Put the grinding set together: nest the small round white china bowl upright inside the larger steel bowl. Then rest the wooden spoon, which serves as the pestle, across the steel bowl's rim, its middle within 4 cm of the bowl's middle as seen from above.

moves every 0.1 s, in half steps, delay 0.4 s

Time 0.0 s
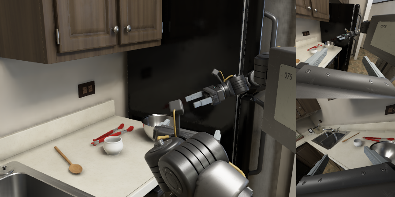C515 R542591567406529483484508598110e666546583 L525566428529507595595511470110e558583329

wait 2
R501498504499500498500
R502498508500500494500
R504498513501502489500
R506496517502502487500e494464502
R505492522501504483500e490452503
R504490526502504480500e483440506
R505488528503506476500e477426506
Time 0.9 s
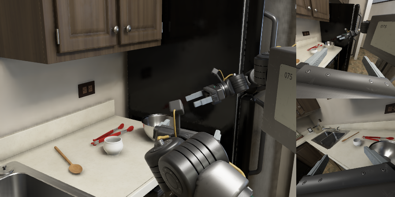C515 R543591568407532483485509598110e665544584 L525566428529507595595511470110e558583329

R504486530504506473500e472418505
R500482532503508472500e461410504
R496478533505510471500e453408503
R491476530505512471500e446406501
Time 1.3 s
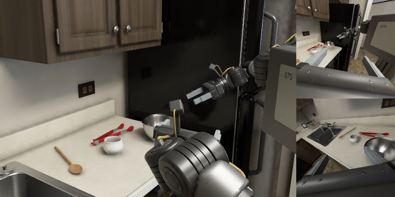C515 R544590572410541485488509599110e663534585 L525566428529507595595511470110e558583329

R485472526507514470500e437408500
R480472521508516472500
R474470517508516474500
R466470511509516476500e408414490
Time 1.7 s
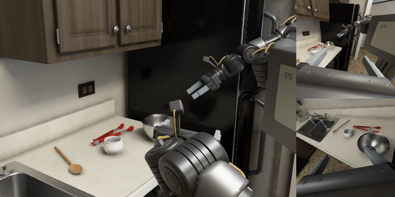C515 R544586579419558491495508600110e656517585 L525566428529507595595511470110e558583329

R459472503510516478500e404426489
R454476496511518482500e399436489
R452480488510516486500e399444487
R450482481509516489500e399454487
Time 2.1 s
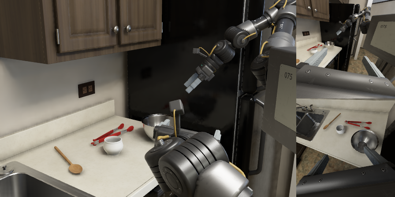C515 R539580584434575503508502600110e642498585 L525566428529507595595511470110e558583329

R450486474506514492500e403464486
R450492470504514494500e405472485
R451496467505512496500e409480486
R455500466503510497500e418488487
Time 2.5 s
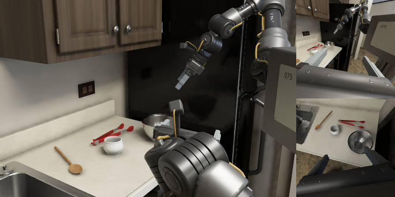C515 R530575583445582516519494598110e621484582 L525566428529507595595511470110e558583329

R460502467502510499500e427494488
R467504469500508500500e436498490
R472504471500506500500e444500491
R477504474498506501500e456502493
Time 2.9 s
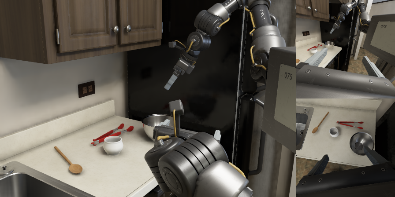C515 R520574577450583524528489595110e602478579 L525567428529507595595511470110e558583329

R482504478e465504495
R487504485e476504497
R493502492501502502500e487502498
Re496502499
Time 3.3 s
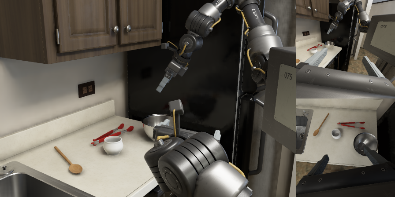C515 R513575571452584527533489594110e588477577 L525566428529507595595511470110e558583329

hold
hold
hold
hold
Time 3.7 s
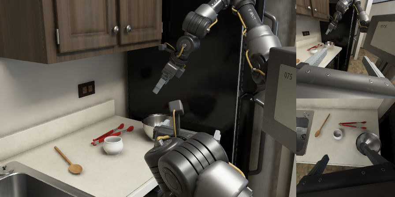C515 R511576568452583528535489593110e583477576 L525567428529507595595511470110e558583329

R500508500e500508500 L500508500e500508500
R500522500e500522500 L500522500e500522500
R500538500e500538500 L500538500e500538500
R500550500e498546501 L500550500e502548499
R500560500e493554504 L500560500e504552499
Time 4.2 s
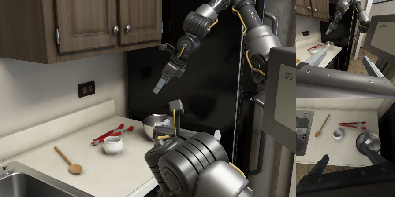C515 R511576568452583528535489593110e583477576 L525566428529507595595511470110e558583329

R500556500e493552504 L500556500e502550499
R500546500e498546501 L500548500e500546500
R500542500e500544500 L500542500e500544500
R502544499e502544499 L502544499e500546500
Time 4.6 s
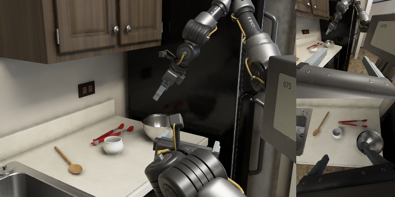C515 R511583568452583528535489593110e582484576 L525573428529507595595511470110e558590329

R500544500e502546499 L500544500e500546500
R500544500e502544499 L500544500e500546500
R500538500e506540498 L500536500e498542501
R500524500e510530497 L500524500e496532501
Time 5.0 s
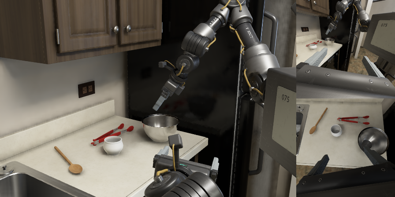C515 R511594568452583528535489593110e581494576 L525585428529507595595511470110e558599329

hold
hold
hold
hold
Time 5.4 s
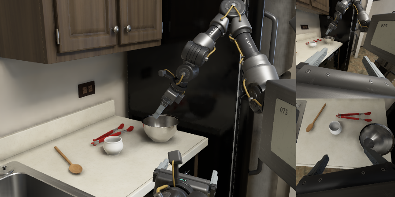C515 R511603568452583528535489593110e581503576 L525593428529507595595511470110e558609329

hold
R480510502e482520516
R458520505497498499500e465540528
R430534510494498500500e444550529 L500500500
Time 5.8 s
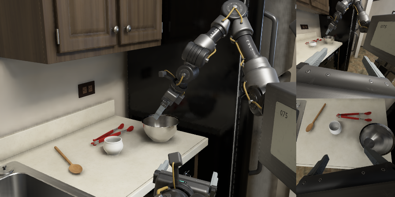C515 R511603568452583528535489593110e583505576 L525594428529507595595511470110e557610329

R410544515494498502500e433550520
R398552517494498502500e424552512
R397554515492498502500
R401554513492496502500
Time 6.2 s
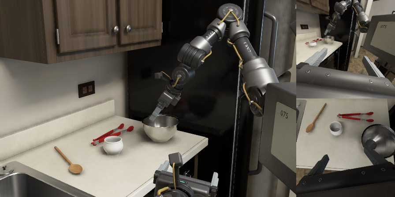C515 R507604568452584527535490593110e579509578 L526594428529507595595511470110e558611329

R404556515492496502500
R408560515492496502500
R418560514
R439550512
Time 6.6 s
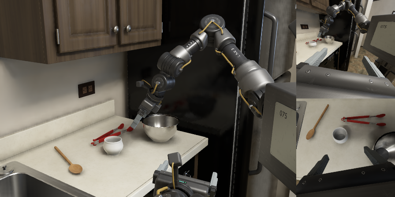C515 R485616572452585522534495594110e565519581 L525594428529507595595511470110e558611329

R460536507499500503500
R482518502
R496506501
hold
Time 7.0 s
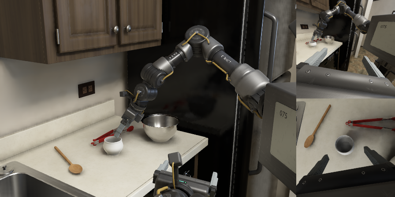C515 R470626574451585517532499595110e551530580 L525594428529507595595511470110e558611329

hold
hold
R492514502
R483526506500498500500
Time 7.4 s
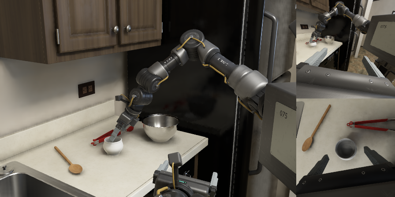C515 R464631576450585517532500595110e546534579 L525594428529507595595511470110e558611329

R477536507
R475536508
R481530506
R489520504
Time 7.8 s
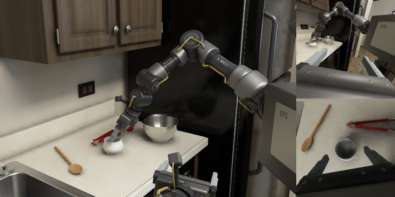C515 R464633576450585517532500595110e545534579 L525594428529507595595511470110e558611329

R494510500
hold
hold
R500498500500500500460
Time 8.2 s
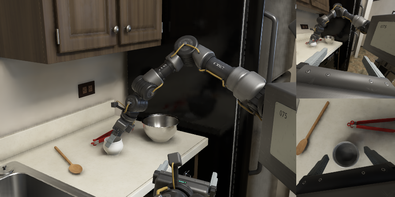C515 R459640577450585517531500595110e540539577 L525594428529507595595511470110e558611329

R500498500500500500460
R502498499500500500460
R502500499500500500460
R500500500500500500460
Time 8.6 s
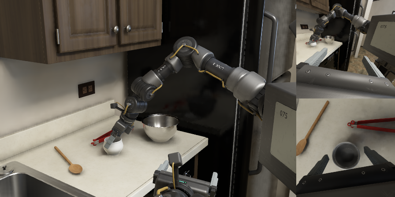C515 R459641577450585516531500595110e539540577 L525594428529507595595511470110e558611329

R500502500498500501490
R500502500498500501490
R500502500500500500490
R500502500500500500500
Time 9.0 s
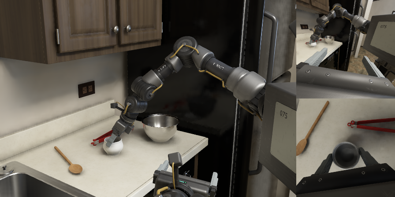C515 R459640577450585517531500595080e540540577 L525594428529507595595511470110e558611329

hold
hold
hold
hold
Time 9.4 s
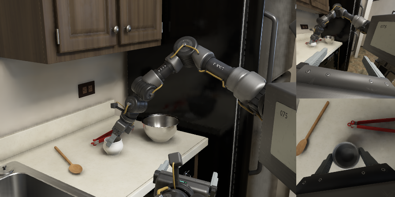C515 R459640577450585516531500595080e540540577 L525594428529507595595511470110e558611329

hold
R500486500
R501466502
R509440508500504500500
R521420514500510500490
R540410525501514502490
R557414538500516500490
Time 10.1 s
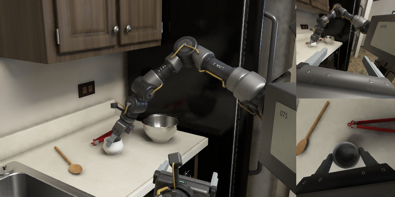C515 R459640577450585516531500595080e540540577 L525594428529507595595511470110e558611329

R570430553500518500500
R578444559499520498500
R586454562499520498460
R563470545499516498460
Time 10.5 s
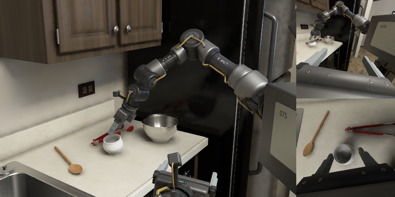C515 R461628579450585518535500594078e548532579 L525594428529507595595511470110e558611329

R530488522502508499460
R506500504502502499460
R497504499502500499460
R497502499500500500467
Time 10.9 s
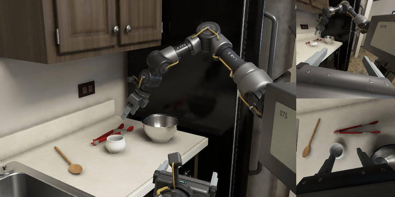C515 R478613591453585525548501588068e564526586 L525594428529507595595511470110e558611329

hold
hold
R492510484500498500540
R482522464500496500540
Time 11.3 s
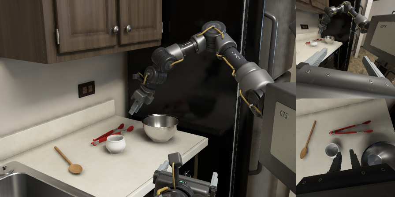C515 R481611594454585527551500586025e568525588 L525594428529507595595511470110e558611329

R465540446500492500540
R454554437500490500540
R450568443500490500540
R451570459500490500540
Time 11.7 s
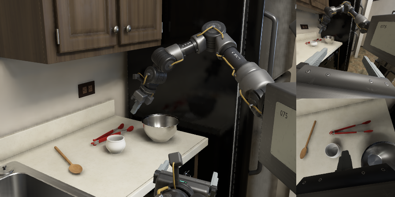C515 R481612593454585526550501586000e567526587 L526594428529507595595511470110e558611329

R462558481500492500540
R473540496500496500540
R488520502500498500539
hold
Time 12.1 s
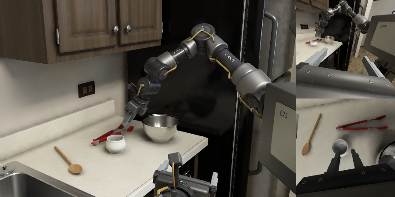C515 R473622582453585524545500589042e554529582 L525594428529507595595511470110e558611329

hold
R500498500
hold
R494508502
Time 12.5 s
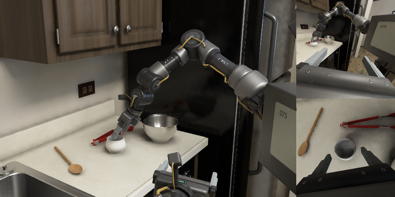C515 R467632579452585522542500591099e546534579 L525594428529507595595511470110e558611329

R487520504501502502500
R481530506
R478534509
R480532509
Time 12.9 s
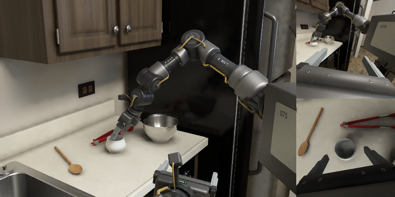C515 R467632579452585522542500591110e546534579 L525594428529507595595511470110e558611329

R485526507
R490516503
hold
R500500500
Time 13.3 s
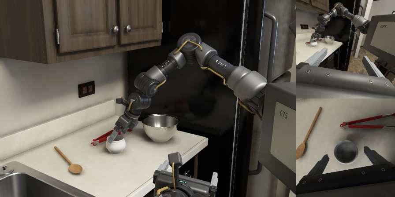C515 R463637580452585523542500591110e543538578 L525594428529507595595511470110e558611329

hold
R502500499500500500460
R500500500500500500460
R500500500500500500460
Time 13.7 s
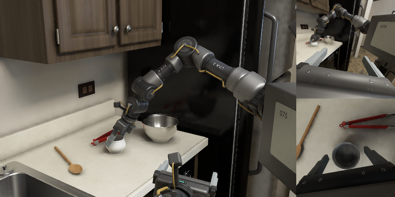C515 R461641581452585523542500591110e540540577 L525594428529507595595511470110e558611329

R500500500500500500460
R502500499500500500460
R500500500500500500490
R500500500500500500490
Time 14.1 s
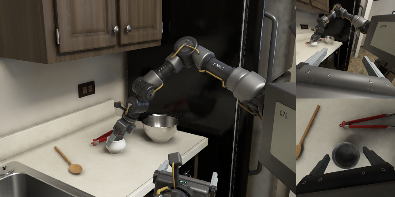C515 R461641582452585523542500591096e540540577 L525594428529507595595511470110e558611329

R500500500500500500490
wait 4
R500484500
R503468501500502500500
R508442504500506500490
R516426511500512500490
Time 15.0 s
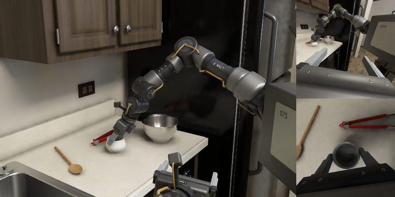C515 R461641581452585522542500591081e540540578 L525594428529507595595511470110e558611329

R532412521500518500490
R551412534500524500490
R567422543500526500500
R576436553502530499500
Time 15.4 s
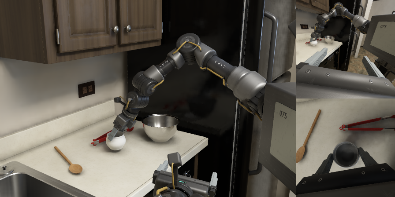C515 R462635582452585523544500590078e542537578 L525594428529507595595511470110e558611329

R582448557502532499500
R586456558500532500500
R589466559500532500500
R592474562499532498500
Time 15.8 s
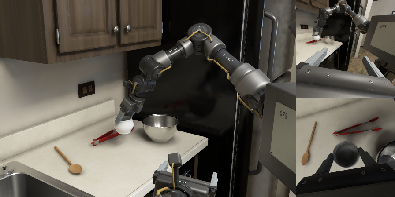C515 R471618588456585530557501582078e553528580 L525594428529507595595511470110e558611329

R594482562501530497500
R593490560502528499500
R586502556502524499500
R574510547500520500500
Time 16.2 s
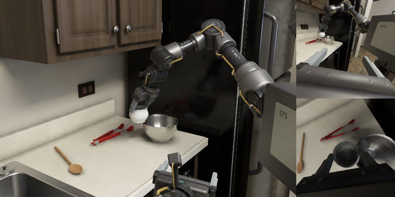C515 R490609601465585540575500566078e566523586 L525594428529507595595511470110e558611329

R553518533500514500500
R532522519500508500500
R513516508
hold
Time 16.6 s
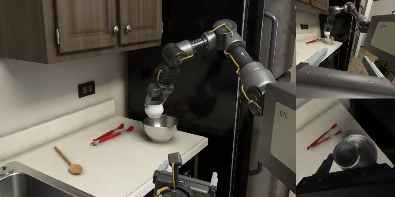C515 R507608613473585545586500552077e579524591 L525594428529507595595511470110e558611329

hold
hold
hold
hold
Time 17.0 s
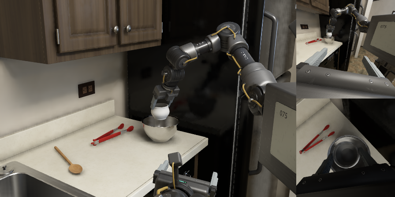C515 R513612617475585546588500547077e585527594 L525594428529507595595511470110e558611329

R501518497e489504499
R501540497
R503564497
R503576497
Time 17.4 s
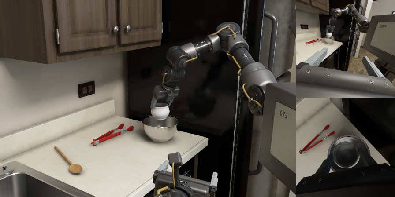C515 R513612617475585547588500547077e584527594 L525594428529507595595511470110e558611329

R503578497
R501568497
R501556497502502499500
R501544497
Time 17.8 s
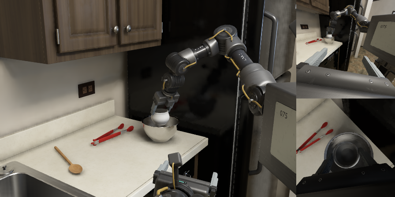C515 R513621616475585547588500547077e582530595 L525594428529507595595511470110e558611329

R501532497500500500500
R502522499
R502512499
hold
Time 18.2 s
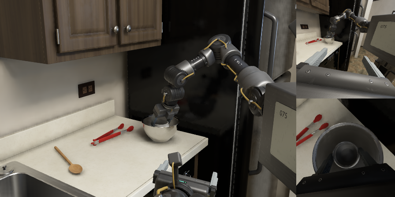C515 R514635616476585547588499547077e579540599 L525594428529507595595511470110e558611329

R500504500
hold
hold
R500506500499500498519
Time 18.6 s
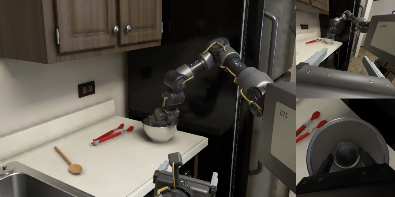C515 R514638616475584547588500547078e578543600 L526594428529507595595511470110e558611329

hold
hold
hold
hold
hold
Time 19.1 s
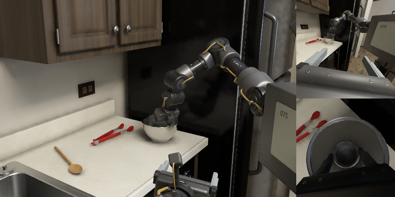C515 R514638616475585547588500547077e577543600 L525594428529507595595511470110e558611329

R501500502
hold
hold
hold
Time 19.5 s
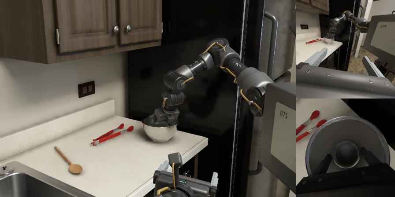C515 R514639616475585547588500547091e577544600 L525594428529507595595511470110e558611329

hold
R501484497
R502464493
R499438490
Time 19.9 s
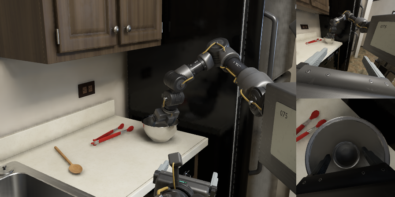C515 R514639616476585547588499547096e577544600 L525594428529507595595511470110e558611329

R490422489501496502460
R467418496505488503460
R446426503508478506460
R434440511508474506464
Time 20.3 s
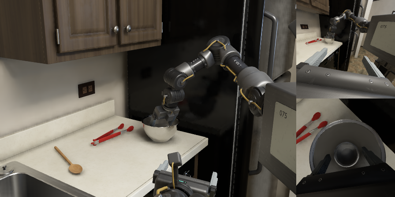C515 R514634615476585547588499547096e578541599 L525594428529507595595511470110e558611329

R435452513507476508500
R447466513506482506500e492492494
R465480507505488503500
R480490504503494501500
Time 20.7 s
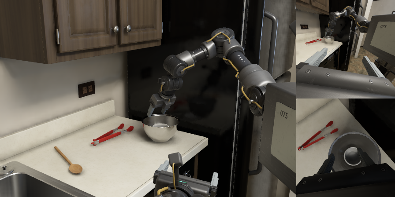C515 R508620614470583547584500554071e580533596 L525594428529507595595511470110e558611329

R492496501
hold
hold
hold
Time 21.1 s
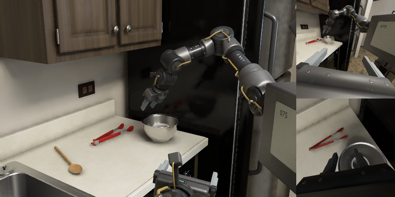C515 R497613617461580546576500565049e579531595 L525594428529507595595511470110e558610329

R496502499501500502500
R486504502500498506500
R477506506499494511500e510534518
R467510509499492515500e513550525
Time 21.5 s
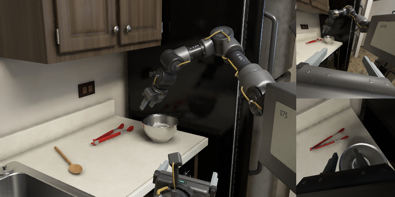C515 R496613617460580546576500565049e578531595 L525594428529507595595511470110e558610329

R457512510500492519500e512564530
R449514510501492521500e508574531
R439516507504490524500e506586530
R433516507504492526500e502600527
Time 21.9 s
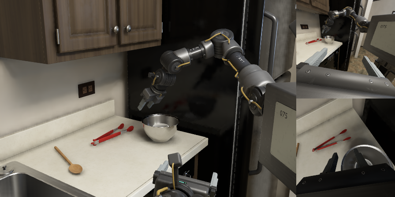C515 R494613617457578545575503566049e579534597 L525594428529507595595511470110e558611329

R428518505505494528500e492610521
R423518502507498527500e483622514
R420520495509502527500e472626503
R420520486508504525500e463624491
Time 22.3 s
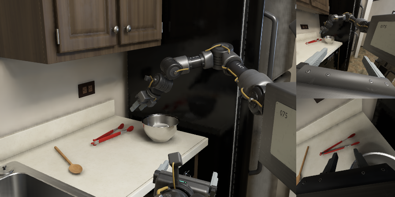C515 R484616619444571542569513571049e581548603 L525594428529507595595511470110e558610329

R419522476507506521500e450620476
R417522464506508517500e440616465
R417522452506510511500e429608452
R421524440504510507500e423600439
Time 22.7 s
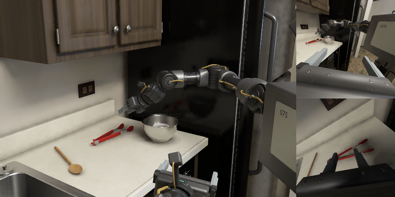C515 R467620620430556545565523573049e578572605 L525594428529507595595511470110e558610329

R423520426503508501500e421586431
R428516416501508497500e418572424
R434510408500506494500e419556419
R440506402499504492500e423544418
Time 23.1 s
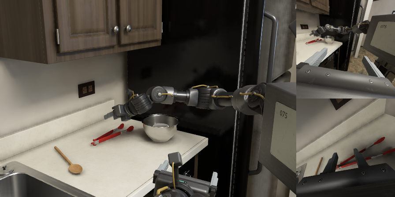C515 R450625612428547550566527570049e566596599 L525594428529507595595511470110e558611329

R449500401497500490500e430530420
R456496403497498490500e437520424
R463494413499498490500e446512431
R471494423499498490500e455506441
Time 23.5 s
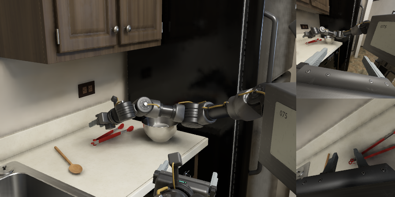C515 R436628595431549554570525567049e549611583 L525594428529507595595511470110e558611329

R478492438499498492500e465502452
R485492454498498494500
R493496473
hold
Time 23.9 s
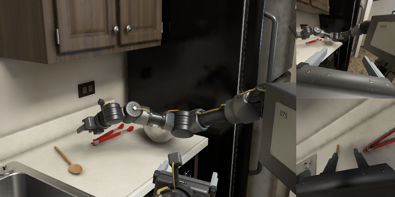C515 R427628576435555552571520567049e536616568 L525594428529507595595511470110e558611329

hold
R500500500
hold
hold
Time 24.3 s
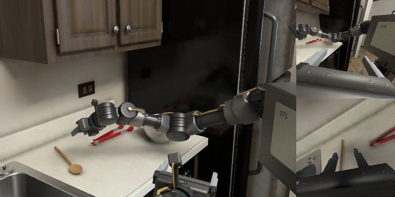C515 R424627568436558551571518568049e530616560 L525594428529507595595511470110e558611329

R496504482501502497500
R492510463504506494500
R483522436509512489500
R477532423513518483500
R472548427513520483500
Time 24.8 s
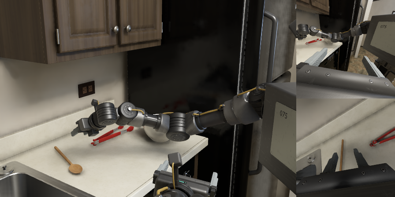C515 R424627568436558551571519568049e530616560 L525594428529507595595511470110e558611329

R472556446512518486500
R480552477508512491500
R489538497504506494500
R496522506
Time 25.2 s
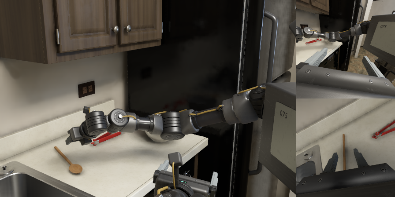C515 R421631557445559559577510563049e523612551 L525594428529507595595511470110e558611329

hold
hold
hold
R500500500
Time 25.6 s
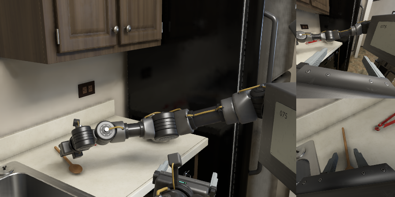C515 R416642551456559568583499555049e515607536 L525594428529507595595511470110e558611329

R499508503
R494522508
R492534513499500503500
R488538514
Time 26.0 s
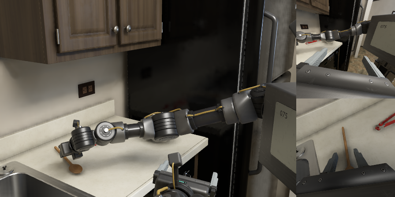C515 R416642551455559567583499556049e515606536 L525594428529507595595511470110e557611329

R490534514
R492526509
R496514508
R499506503
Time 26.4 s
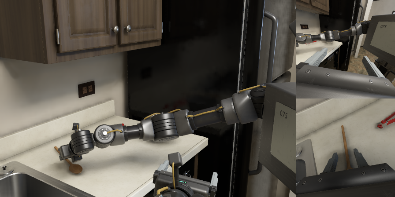C515 R415646552455559567583500555049e515607534 L525594428529507595595511470110e558611329

hold
hold
R499500498500500500460
R500500500500500500460
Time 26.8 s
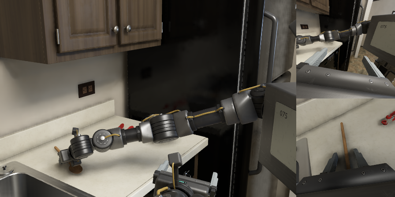C515 R414651555455559567583501555049e514606530 L525594428529507595595511470110e558611329

R499500498500500500460
R500500500500500500467
hold
hold
hold
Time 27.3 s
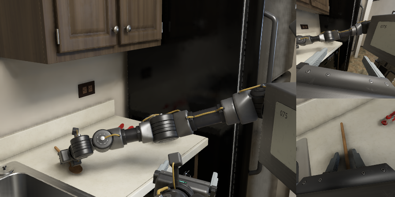C515 R414651554455559567583500556033e514606530 L525594428529507595595511470110e558611329

hold
R501484502
R503468503
R518446511
R538436521
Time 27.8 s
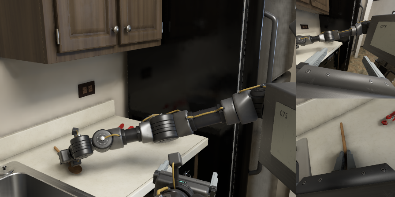C515 R413651554455559567583500556009e514606530 L525594428529507595595511470110e558611329

R562434536503500503500
R579440548508502504500
R590450555510502505500
R591456554511502507500
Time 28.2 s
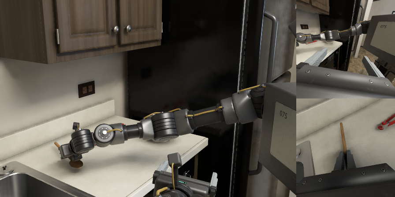C515 R416644555455559567583500556009e515606535 L525594428529507595595511470110e558611329

R594462556511502507500
R596466555510502505500
R596472557508502504500
R596474557508502504500e578514571
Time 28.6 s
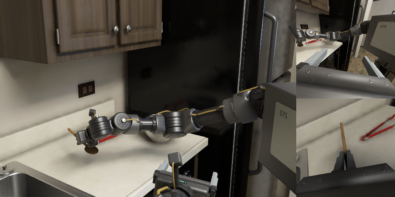C515 R431633565453554570583501556009e525612555 L525594428529507595595511470110e558611329

R596476557e581510568
R598478556e583512559
R598480556e585518548
R598482554499504498500
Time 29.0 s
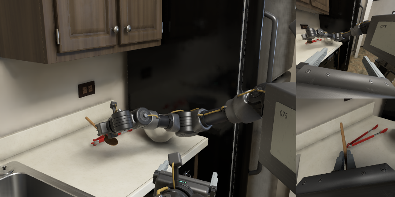C515 R448627574451548573583501555009e540617571 L525594428529507595595511470110e558611329

R600486556496504495500
R600488554492502494500
R600490554492502494500
R600492554492504494500
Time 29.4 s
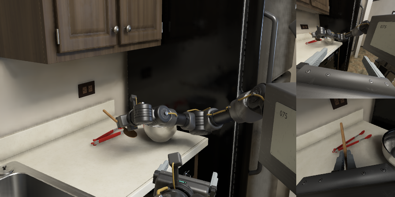C515 R470621587451546574583500555009e557620583 L525594428529507595595511470110e558611329

R600494556491504492500
R600496556491502492500e560552472
R593498552492502494500e552546472
R582500545494502496500e544538473
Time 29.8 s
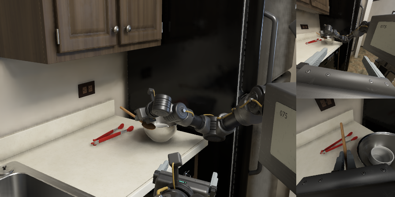C515 R489619597453552572584500555009e574629586 L525594428529507595595511470110e558611329

R564506536
R544510526499502498500
R523508513
hold
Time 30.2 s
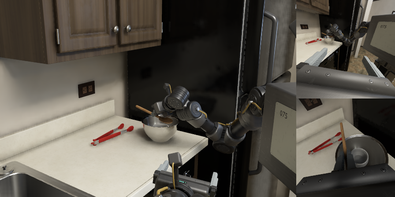C515 R508618607456558568584500554009e586639581 L525594428529507595595511470110e558611329

hold
hold
R500512500
R503522501
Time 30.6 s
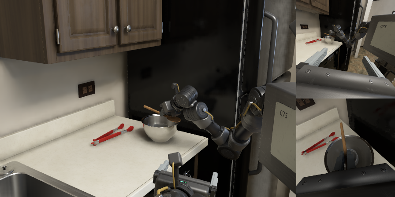C515 R516619612457559568584500554009e592644577 L525594428529507595595511470110e558611329

R503530501
R503526501
R502524499
R499518498
R499510498500502500500
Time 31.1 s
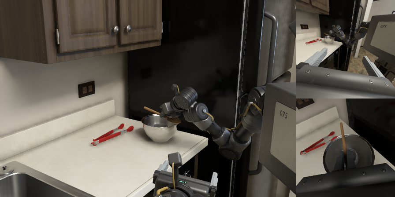C515 R516621612457559568585500553009e593645576 L525594428529507595595511470110e558611329

R500502500
hold
hold
R500502500498500501520
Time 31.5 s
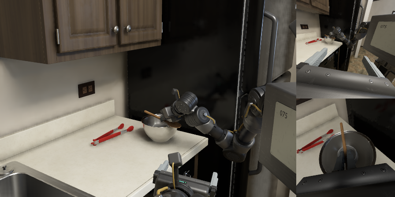C515 R516626612457559568585500553009e597647575 L525594428529507595595511470110e558611329

hold
hold
hold
hold
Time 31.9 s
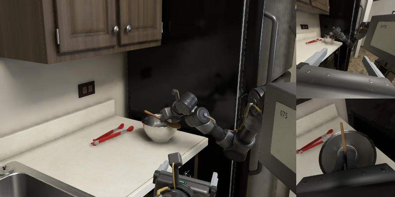C515 R516627612457559569585500553010e598646575 L525594428529507595595511470110e558611329

R500498500
R499488503500500500540
R497470505502500499540
R493444511505500503540
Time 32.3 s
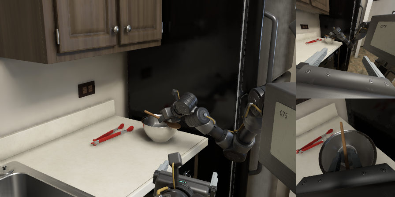C515 R516627612457559568585500553030e597646575 L525594428529507595595511470110e558611329

R489420516510500505540
R488402521514500510539
R488400521516500510500
R491416518513500508500
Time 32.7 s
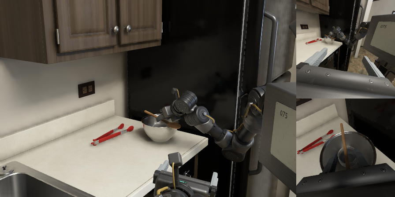C515 R516624612457559569585500553058e595646575 L525594428529507595595511470110e558611329

R492438513510500505500e481468525
R496464508e490480516
R499484503503500501500e497490509
R500496500
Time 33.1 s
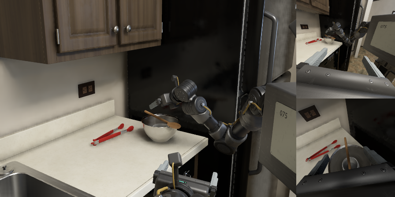C515 R514607616454551573585500553109e587639581 L525594428529507595595511470110e558611329

hold
hold
hold
hold
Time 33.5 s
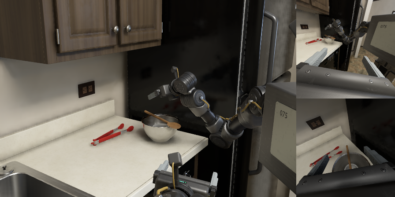C515 R513598618453546575585500553109e584634585 L525594428529507595595511470110e558611329

hold
hold
hold
hold
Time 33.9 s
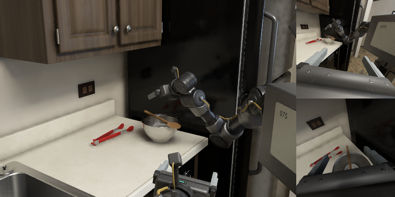C515 R513598618453546575585500553109e584634585 L525594428529507595595511470110e558611329

hold
hold
hold
hold
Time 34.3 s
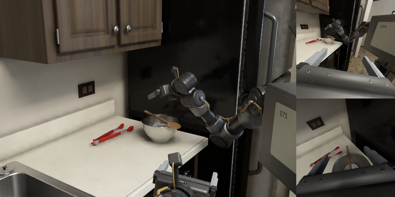C515 R513598618453546575585500553109e584634585 L525594428529507595595511470110e558611329

done
